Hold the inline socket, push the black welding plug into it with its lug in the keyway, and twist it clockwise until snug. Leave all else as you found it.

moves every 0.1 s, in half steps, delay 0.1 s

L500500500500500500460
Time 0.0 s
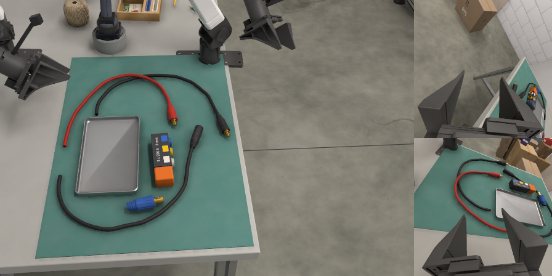C548 R418693477583556495527452416075 L561690511537557427434460436075

L497500492504508495460
L494502480511520490461
L484506462522542479500
L473512444534564469500
L463518431540582459500
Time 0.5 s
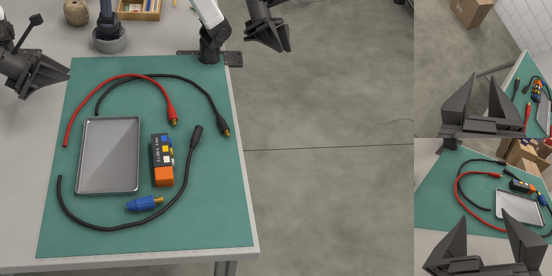C548 R418693477583556495527452416075 L559691506531560426423470443034

L456522428544594452500
L450526430541598448500
L444528433540602446500
L442528439535602446500
L443528446532604444500
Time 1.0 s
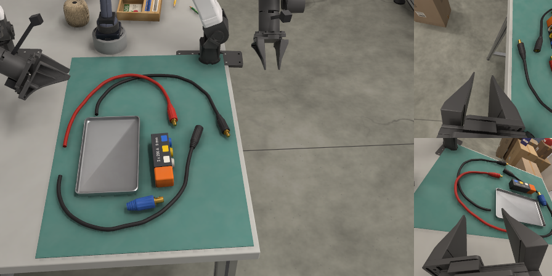C548 R418693477583556495527452416075 L547696490504576436402516512034

L444528453527604444500
L445526456524606443500
L448522459520606441500
L449522462517606442500
L453520463514606440500
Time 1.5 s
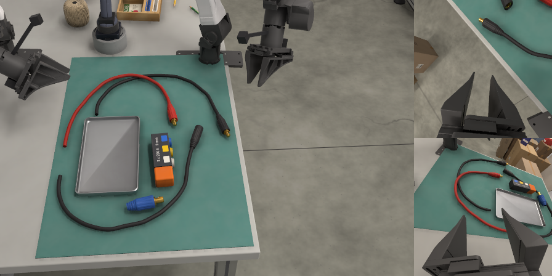C548 R418693477583556495527452416075 L536701480495587451452541577034

L455520464511606441500
L455516464508606442500
L455512462507606442500
L457508459504606443500
L456504456502606442500
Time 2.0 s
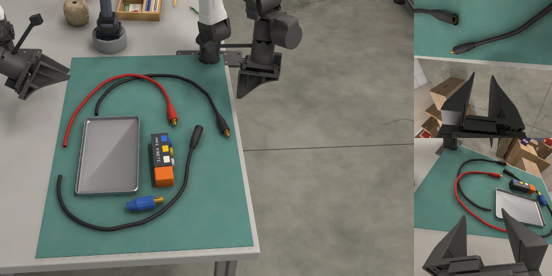C548 R418693477583556495527452416075 L527705473498591459529540587034

L451500452499606443500
L449496448496608441500
L442492443494608440500
L436488443489606440500
L431486445488600444500
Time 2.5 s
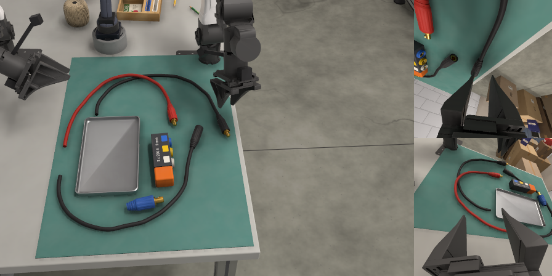C548 R418693477583556495527452416075 L514704461505589455595509528034

L428488450488592449500
L438494463490574458500
L451504478493554471500
L470506489495532482500
L485508495498516490500
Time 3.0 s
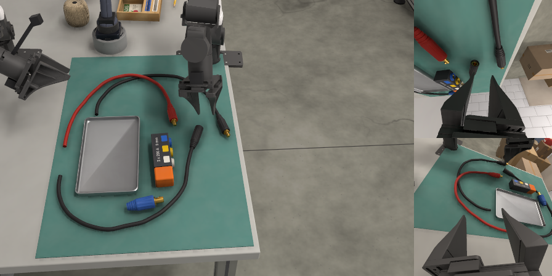C548 R418693477583556495527452416075 L503703454504585447597483481034

hold
hold
L499508502
L493520497501502503500
L485536489499502506500
L481548483497504507500
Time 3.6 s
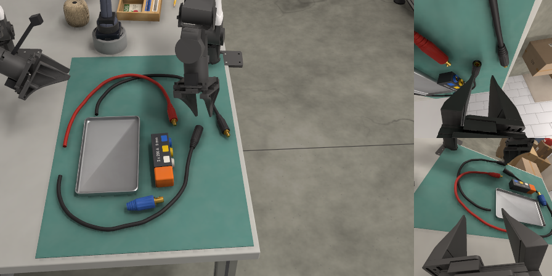C548 R418693477583556495527452416075 L501704454504584446595481477034

L481552483
L486546487498502504500
L491536491
L496526494
L496518498
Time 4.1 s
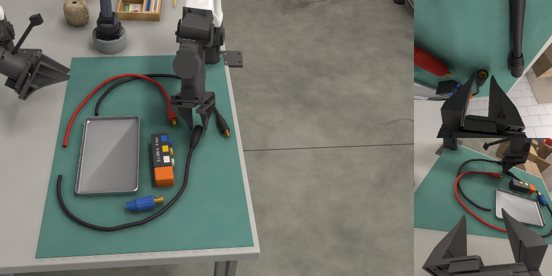C548 R418693477583556495527452416075 L498714450500583444596484476034

hold
hold
R500500500500500500469 L498512499502500501466
hold
hold
L500510500500500500500
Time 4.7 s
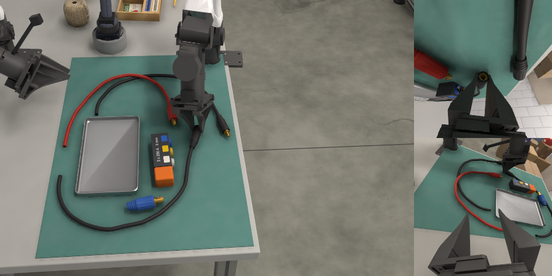C548 R418693477583556495527452416052 L498714450499583445596484476021

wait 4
R503498497498498499500 L502500496499498502500
R509492491495496498500 L503478493495496506500
R520482470487494494500 L500456489493492516500
R538468445479490488500 L496436485487488529500
R554458423472488485500 L490430483482484540500
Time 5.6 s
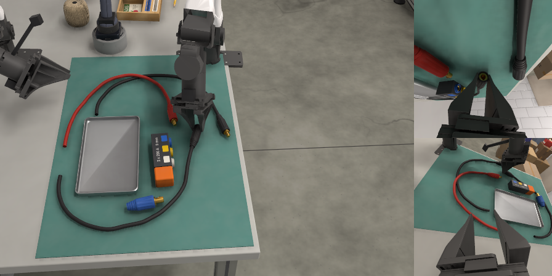C548 R419693475583555495528450418044 L498713451498583444597488477021

R563452412469486482500 L490438483479482547500
R570452408467484481500 L492446483481482553500
R573456410465482480500 L493454481481482553500
R579460413463482479500 L493458481482484555500
R582466414461482478500 L492458479480486555500
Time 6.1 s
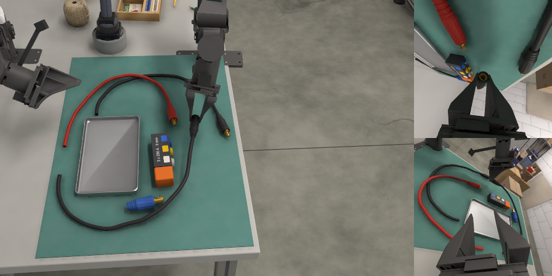C548 R432683457590543492528430435044 L497702449478573436598519489021

R590472417460482478500 L495458478481488557500
R595478420458480477500 L495458478481490557500
R602484425457478474500 L495458478480492559500
R605492433455476473500 L494458475480496559500
R606504445453476472500 L495460478482500560500
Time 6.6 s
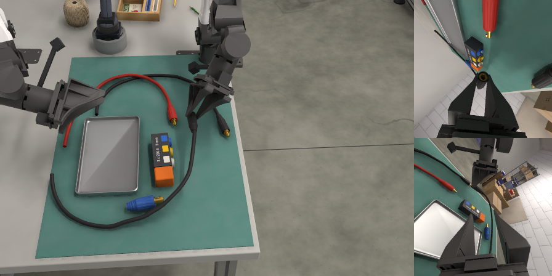C548 R453677438597523495520408466044 L494696447455551427580560493021

R604514459451476472500 L496460479483504558500
R600526473452476470500 L497462483484508554500
R597536484452474470500 L497464483486512551500
R591546497454476471500 L497466483487514543500
R581550510458478472500 L497466481488516536500
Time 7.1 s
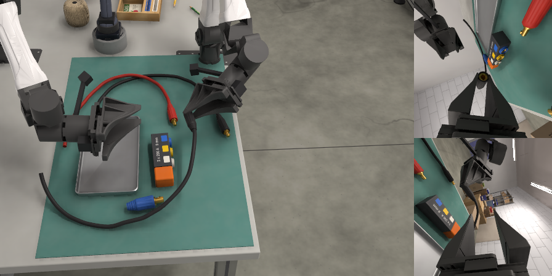C548 R472679430600503506503400499044 L493692444437526427551585487021

R567544517466482478500 L498472486490514526500
R552534517476488485500 L500478489493512516500
R534520513486494492500 L501482494492508507500
R518512508494496495500
L503488493
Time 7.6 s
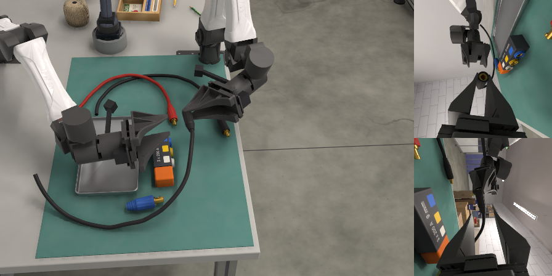C548 R486686432598491517488403521044 L492688443427511432531593482021

L505488494492500499500
hold
hold
hold
R512504503504498502500
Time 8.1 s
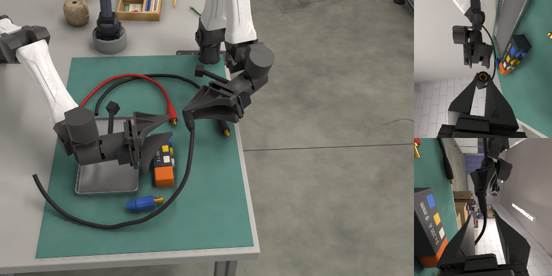C548 R486687432598490518486403522044 L492688442427510432530594482021

R523504504509498504500
R537502506511498505500
R545500507511498505500
R546498510505498502500
R542500510
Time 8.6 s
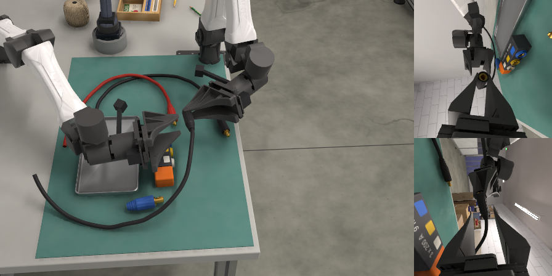C548 R492686433598492519488402517044 L492688442427510432530594482021

R536502507
R531504505
R524506504
R518506504
R512504503
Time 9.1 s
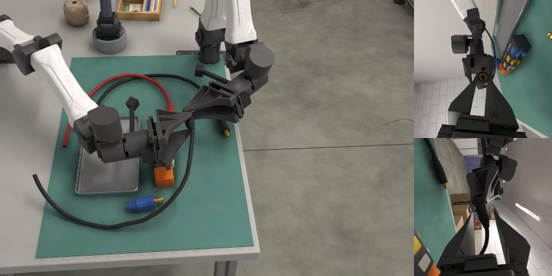C548 R499686434598492519488402517044 L492688442427510432530594482021

hold
hold
hold
R504508500500500500460
R504508500500500500460
R504506502500500500465
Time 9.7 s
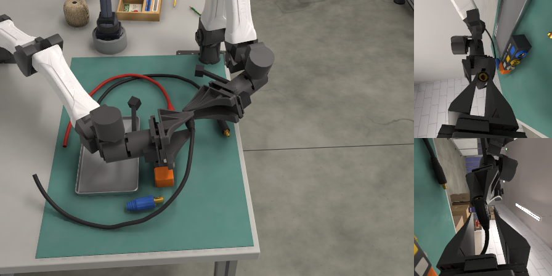C548 R499686434598491519488402517025 L492688442427510432530594482021

L502490496
hold
R502510501
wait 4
L502490496493502497515
hold
hold
hold
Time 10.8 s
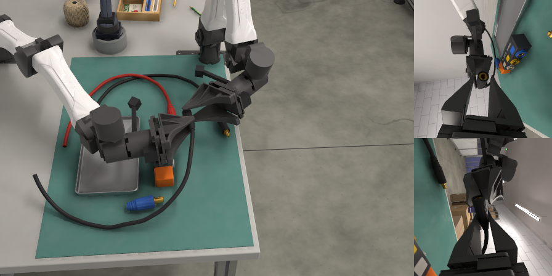C548 R499685434598491519488402517020 L492688442427510432530593481036

L507492503496500498500
L516494514497498497500
L532498512501490492500
L548504502506480483500
L551512490513474475500
L544518480517472468500
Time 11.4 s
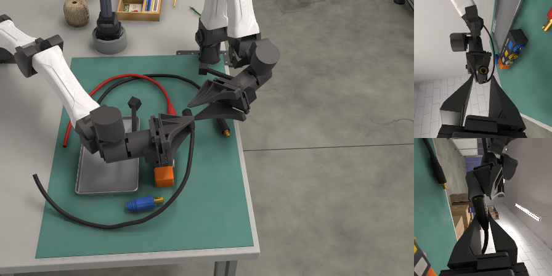C548 R499685434598491519488402517020 L497688443431514428536592483036

L537522481519474462500
L535528490521476459500
L530530501523482458500
L526530510524486456500
L525528518526490457500
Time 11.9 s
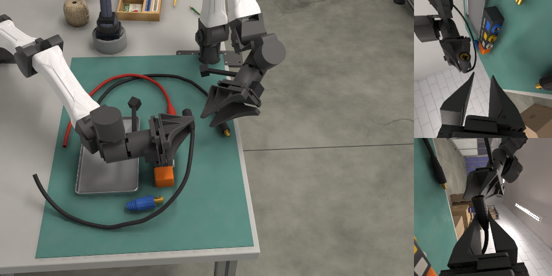C548 R499685434598491519488402517020 L505693440453540421560580505036

L524526524526492457500
L523522532529496456500
L521518540529500456500
L523514547530502457500
L522512554530504458500
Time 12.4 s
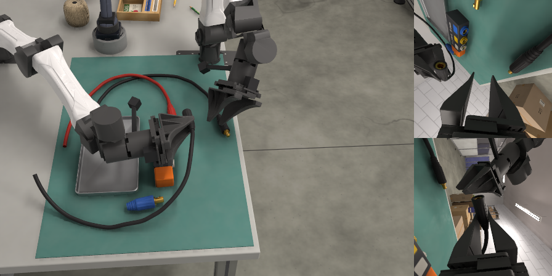C548 R499685434598491519488402517020 L510699446474567430581555522036

L521508556529506460500
L518504552527508464500
L516504547525508469500
L513510539519508478500
L507510527512506488500
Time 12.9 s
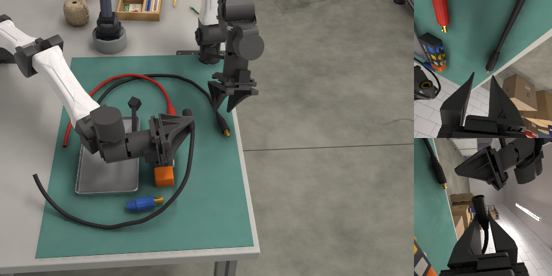C548 R500685434598491519488402517020 L514702458494586449593523527036

L505506513
hold
hold
L498522499503498499500
L498542495
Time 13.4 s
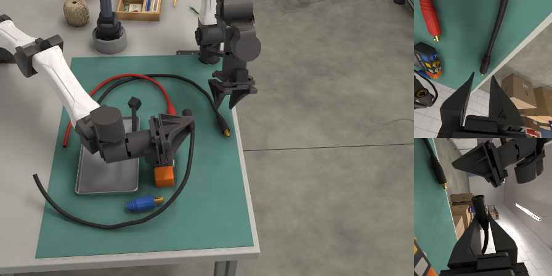C548 R499685434598491519488402517020 L515703460496587452595519526036

L498556490504496502500
L498558490
L498548490
L498538495
L497526497
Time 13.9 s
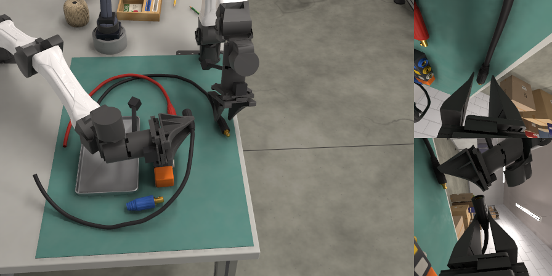C548 R499686434598491519488402517020 L515712458496588453594519528036

L498518499
hold
hold
L499512502502500501464
hold
hold
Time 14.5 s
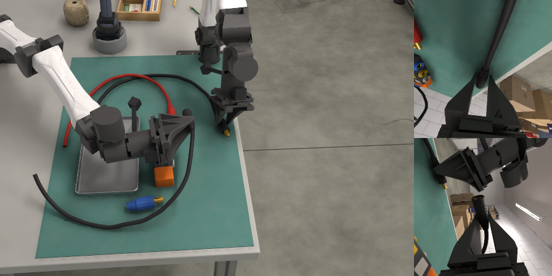C548 R500686434598491519488402517020 L515715457496588453594519528021

hold
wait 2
R502500501498502499500 L498498499499500502500
R502486501496502498500 L502478496497502501500
R503474499495506496500 L494454495493510506500
R506460496494512495500 L483428494489518510500
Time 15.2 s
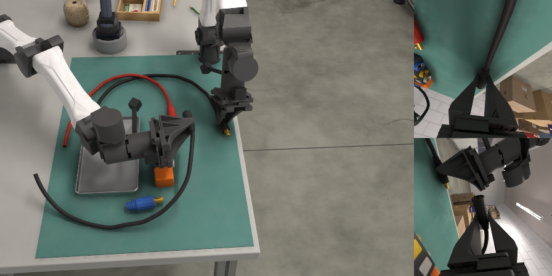C548 R500686434598492518489402516020 L515714457496588453594519528020

R506452492490520493500 L473420497484526517500
R503448488488524492500 L467426500483532519500
R498448486488526492500 L465442504484536521500
R493454486488526492500 L464452506484536521500
R490462489489528495500 L463460503486536522500
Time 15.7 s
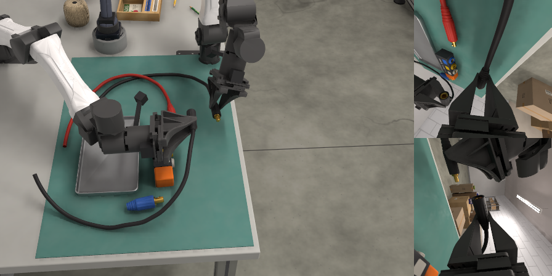C548 R501683432600493505492402519020 L509701458475582449594533506020

R485470493490528498500 L462464503486536522500
R482474496492528499500 L461468500485536524500
R478476499492526499500 L458472501487536525500
R476476500490526498500 L457476498488534523500
R476476505489524500500 L458476496490532522500
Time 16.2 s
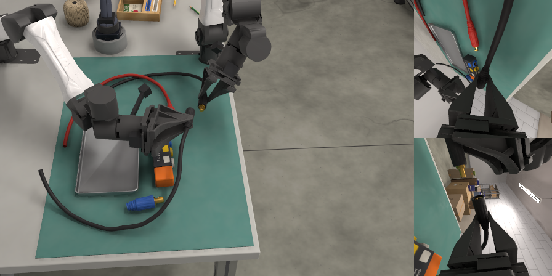C548 R498683432599495486498402521020 L501695459449572452586546478020

R477476507490520498500 L465478491490526517500
R484476506491514496500 L473482488
R490476502 L483486490497510507500
R496474498
hold
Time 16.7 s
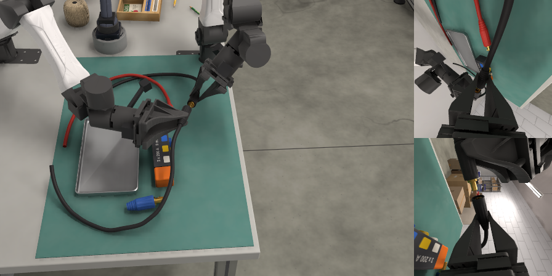C548 R495684435597497477502403523020 L496692457438565457578551464020

hold
L493490497500498509500
L493488492502496514500
R497470497 L491488491504496515500
L492490494505498513500
L490490493502500510500
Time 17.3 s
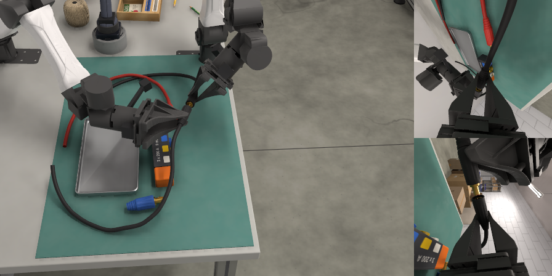C548 R495684434597497477502403523020 L495692457435563457576556467020

R500470496492504494500 L487490494501502507500
hold
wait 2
L493492497500502504500
L492492494
L492492494498504504500
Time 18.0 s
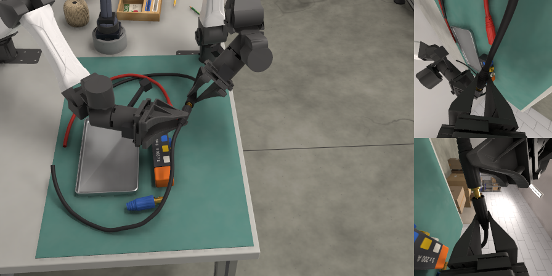C548 R495684434597497477502403523020 L494691456434562457575557466020

L492492494
L492492494
L494492495500500504500
hold
L494492495
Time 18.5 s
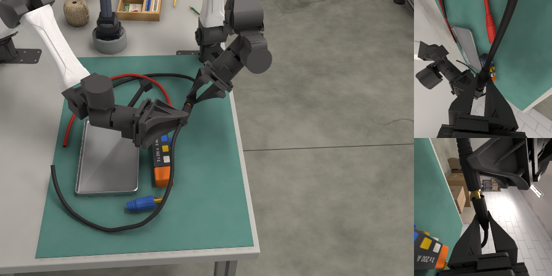C548 R495684434597497476503403523020 L494691455433562458575557466020

hold
hold
hold
R505480522495492498500 L494482480490504502500
R514488548498484499500 L495474463479506502500
R517498565502476501500 L495464447472508503500
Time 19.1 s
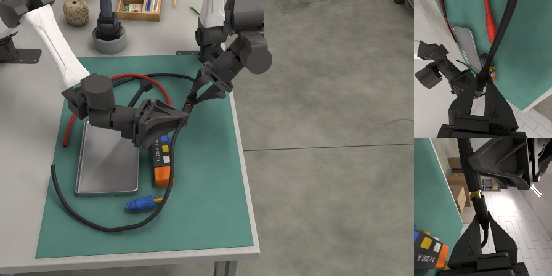C548 R495684436597497478503403523020 L494691454433561458574557465020

R517504574504474502500 L498460440469506501500
R520506583505470502500 L498452431463506499500
R523510591505466504500 L500448426459504495500
R524508594505466504500 L501448428457504494500
L502450431458502492500
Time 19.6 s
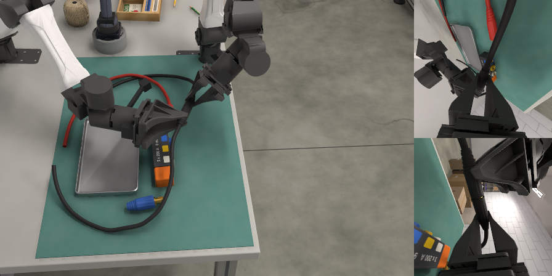C548 R495685436598498479503402521020 L493691452433562458575557465020

R525508595 L502448431454502490500
L503446429455502488500
L503446429454502490500
L501446428452500489500
hold
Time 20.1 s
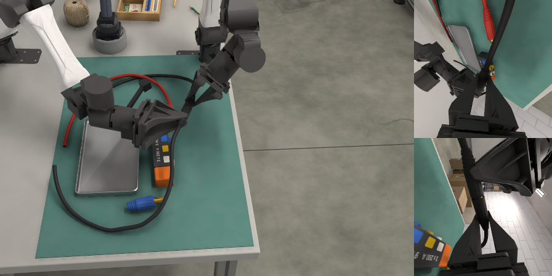C548 R495685436598498478503402521020 L493691452438565457578552465020

hold
L503444429
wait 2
R519506581503470503500 L500454436459502493500
R512506567503476503500 L499460445463500485500
R510504557501478503500 L498464446463496475500
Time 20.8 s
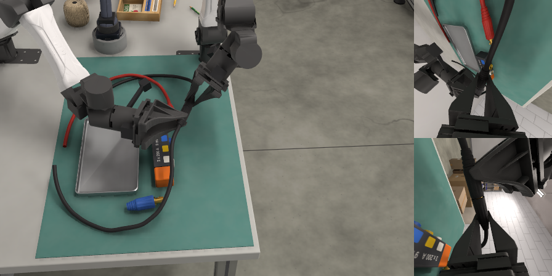C548 R495685436598498478503402521020 L493691452441567455581548466020

R509500548500482500500 L497466448462492468500
R509496539500484500500 L497468453464490464500
R507492529498488499500 L496470459468488464500
R504488520496490498500 L496474465473488464500
R501486512497494497500 L498478471475488463500
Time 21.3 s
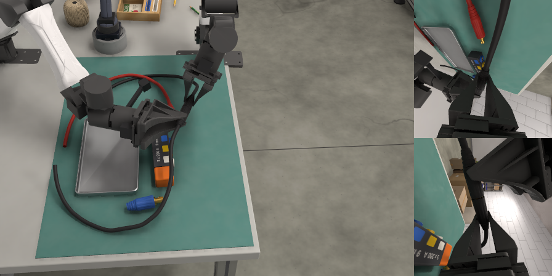C548 R494685436597499477504402522020 L492691452462576448592525469020

R500480504495498496500 L497484477480488462500
R497476497494500495500 L498490484482488461500
R498476495494502495500 L499496488485488460500
R500476496 L498500490487488461500
R499474497 L499500493489488462500
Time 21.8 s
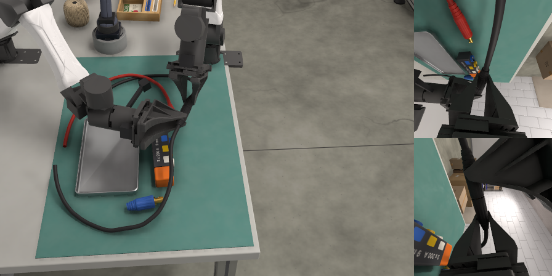C548 R494685435597499476504402521020 L492691452489580441597496477020

R499470497492500494500 L499500493487488461500
L500496491488488459500
R500472496 L501494492488488459500
L501494492488488459500
L501494494487488461500
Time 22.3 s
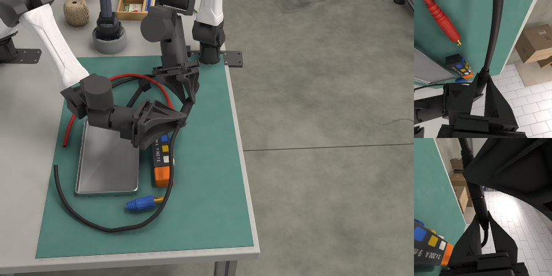C548 R494686435597499476505402521020 L492692452517576437593467486020

L501494494489488466500
L502492495490490474500
L501492494492494483500
R500470496
L501492492495498496500
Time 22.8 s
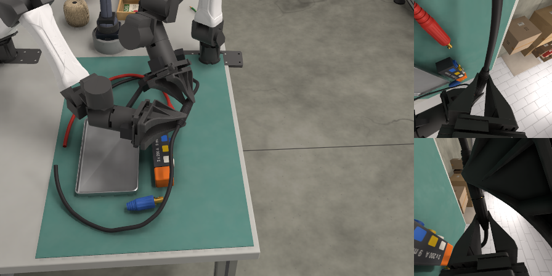C548 R494686435597499476505402521020 L492692453535567435585448493020

hold
L499492493496498498522
R498476495494502495500 L499498497498500499500
R497480492 L500504504501500503500
R497480492493502497500 L502504505503504512500
L500504504506508525500
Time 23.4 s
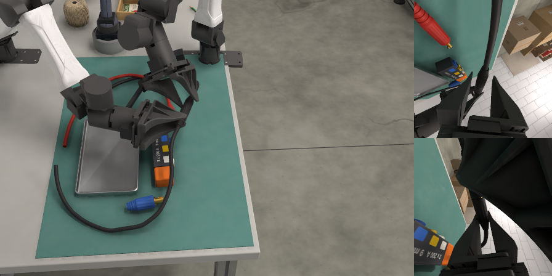C548 R494686435597500476505402521020 L492692453535568435585449493042

R498476490494504495500 L502502501510512542500
L501500498512516556500
R499470488494504493500 L499498497513518565500
L499496497514518567500
L500496500515518570500
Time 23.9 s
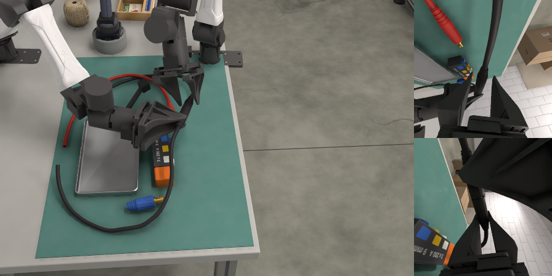C548 R494687435597501477506402521020 L492693452507579439596477482042

R499468488 L501498503516518571500
L501494503515518570500
L500494500515516570500
L500496500515516570500
L500496500516516571500
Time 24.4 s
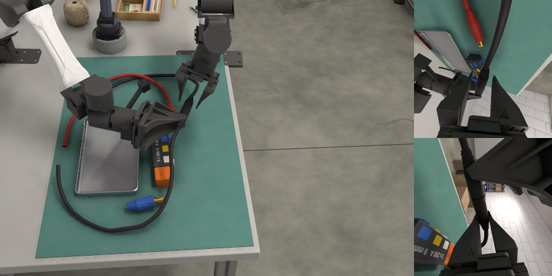C548 R494687435597502477507402521020 L492693453458576451590529469042

L498496499516516571500
L499496497516514571500
L499496497515514570500
L501498498515514568500
L501498498512510560500
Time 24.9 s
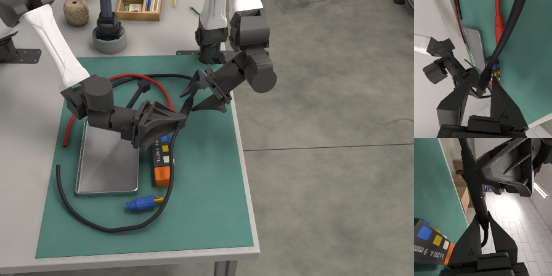C548 R494687435597502477506402521020 L492693454420550467559573466042

L500500496512506547500
L501498494507502529500
hold
hold
hold
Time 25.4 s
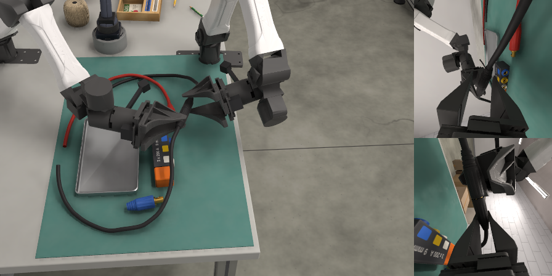C548 R494687435597502477506402521020 L492693454407525474532590470042

R498476490494504495500 L501504498501500503460
R498482490 L501506498503500503460
R496484489494502495500 L503504499503498503471
hold
R499480493495502496500 L496492500501498498500
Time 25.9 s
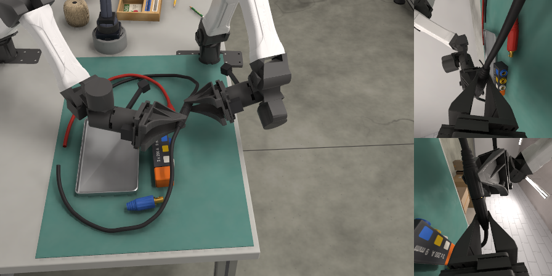C548 R493688435597502477507402521020 L492695454406525475532590470020

R500482496 L492488499498496490500
L495486498495492478500
L495486496492490470500
L495488496490490465500
L496488494489490462500
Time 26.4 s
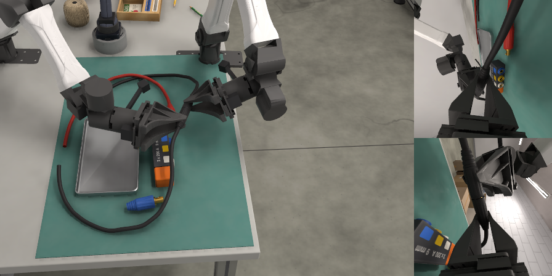C548 R494688436597502478507402520020 L492694453412538471547583468020

L497488492489490462500
L495488491487488461500
R499482493493502497500 L495490491487488461500
L495490491485488460500
L498490490485488460500
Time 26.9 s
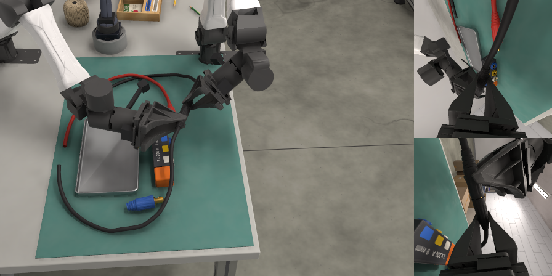C548 R493688436597502478507402520020 L491694453428559462569564467020

R501482494495502496500 L498488490486488459500
L498490490486488459500
L499490488484488458500
L499490488483488460500
L499490488483488460500
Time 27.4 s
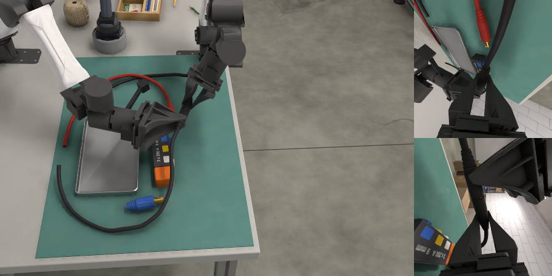C548 R493688436598502478507402520020 L491694452453574453588537470020

L499490487483488460500
L499490487484488458500
L499490487484488458500
L497490488484488458500
L497490488486488459500
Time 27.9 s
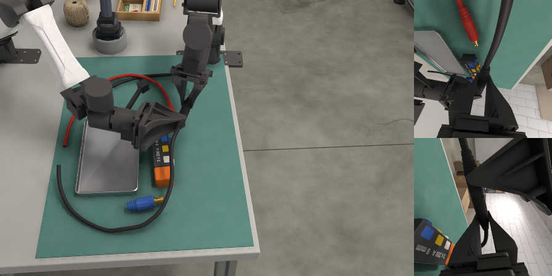C548 R493688436598502478507402521020 L491694452481581445597507477020

L497490488486488459500
L499492488487488457500
L499492488486490459500
L499490488486492463500
L500490489488494468500
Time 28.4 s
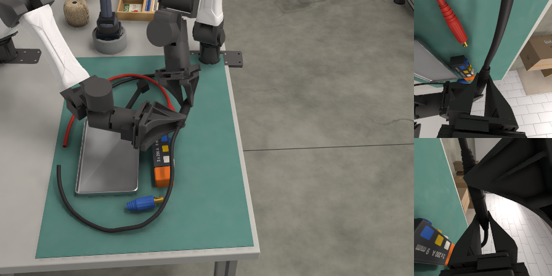C548 R493688436598502479506403521020 L491694452510579440596477487020

hold
L500492489493500486500
hold
hold
R486470454492516494500 L513510521510500492500
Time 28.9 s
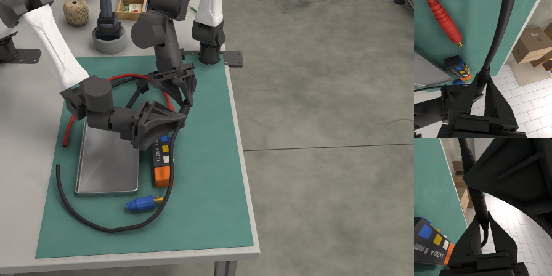C548 R493687435598501478506403523020 L491694452521576438594466491020

R472454422484528491500 L522526549525500489500
R468450411483534488500 L526532560530500487500
R468450411 L528534561
R482462442489522491500 L517520536517500492500
R496474474492510494500 L506506511505500498500
R498476479494508495500 L503504508503502499500
R498476479
hold
R497476477494508495500
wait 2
R496476479494508495530
hold
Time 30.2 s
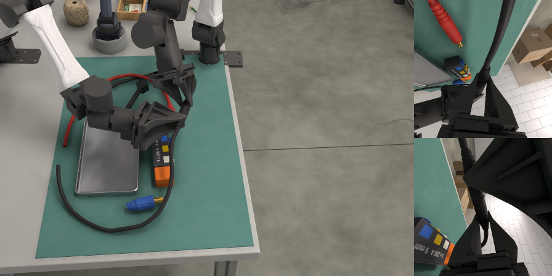C548 R493688435598501479506403523021 L491694452521576438594466491020

hold
hold
hold
R485478489 L496498494
R468478492493502497500 L497498492497500503500
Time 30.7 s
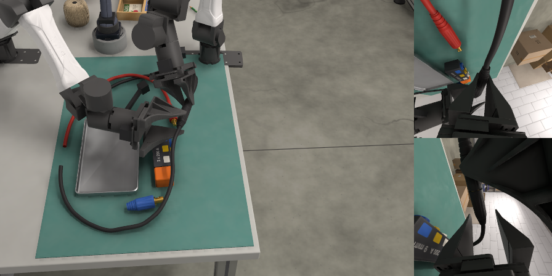C548 R493688434597501477507403523050 L492695454522577441593465490020

R446484504496500500500 L501504494499500506500
R429492516499498502500 L509512495505498513500
R420490523501498503500 L519526497514496524500
R416482521501498503500 L524540495518496532500
R421470519 L526556496519496535500
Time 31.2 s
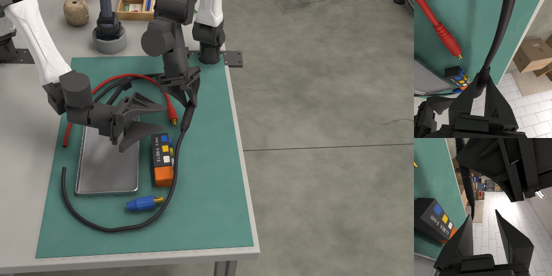C548 R480685436597502477507403524050 L494700456516584448596474488020

R429464516 L524566495517496532500
R448468514500500500500 L517562492510496522500
R464478508 L511550490504498515500
R480488504 L506536487499498508500
R488494501 L499524487
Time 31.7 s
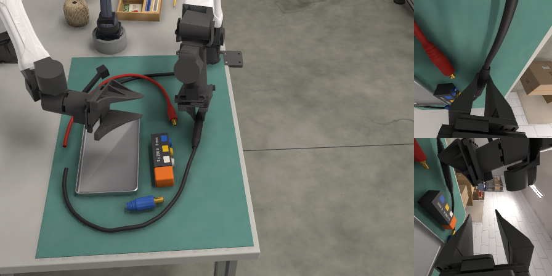C548 R469680439597502477508403523050 L499713458503592461599492488020

L496516485
R496496500 L496510485
L494510484
hold
hold
L496510485494500504520
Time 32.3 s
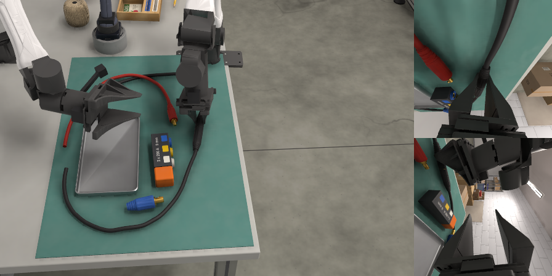C548 R468680439597502477508403523050 L499715458503592461599492489020

hold
L494508489
hold
hold
hold
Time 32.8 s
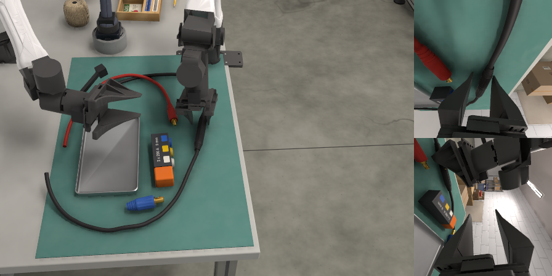C548 R468680439597502477508403523050 L500715457503592460599492489040

L493498492
L489482495
L489458506498500504500
L493430521501502503500
L494410532502502501500
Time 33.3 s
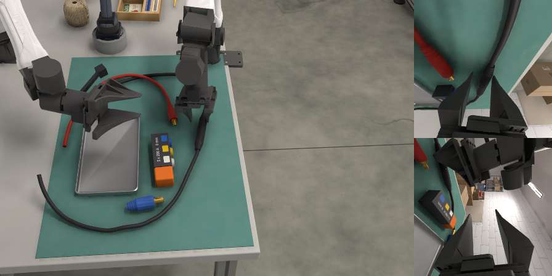C548 R468680439597502477508403523050 L499712459502592461599493489040

L495400540
L495402541
L500406539
L500422533
L500440524
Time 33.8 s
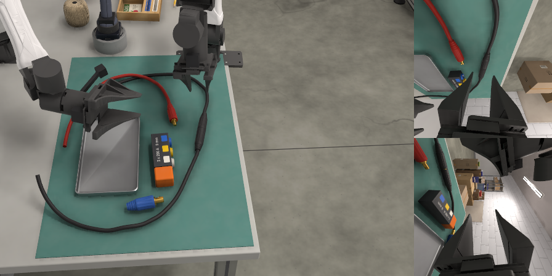C548 R468680439597502477508403523050 L498691467502592462599493488040

L498462514
hold
hold
hold
hold
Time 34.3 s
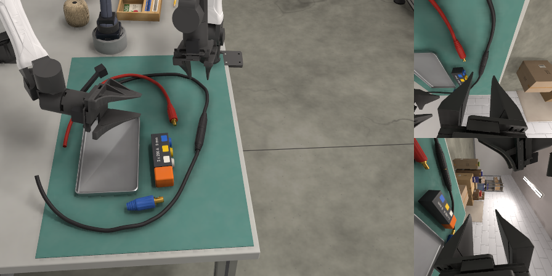C548 R468680439597502477508403523050 L498687469502593462599493488040

hold
hold
hold
hold
hold
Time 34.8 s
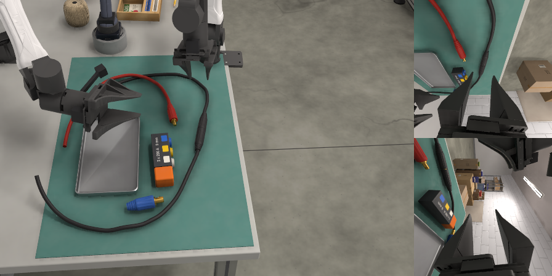C548 R468680439597502477508403523050 L498687469502593462599493488040

done
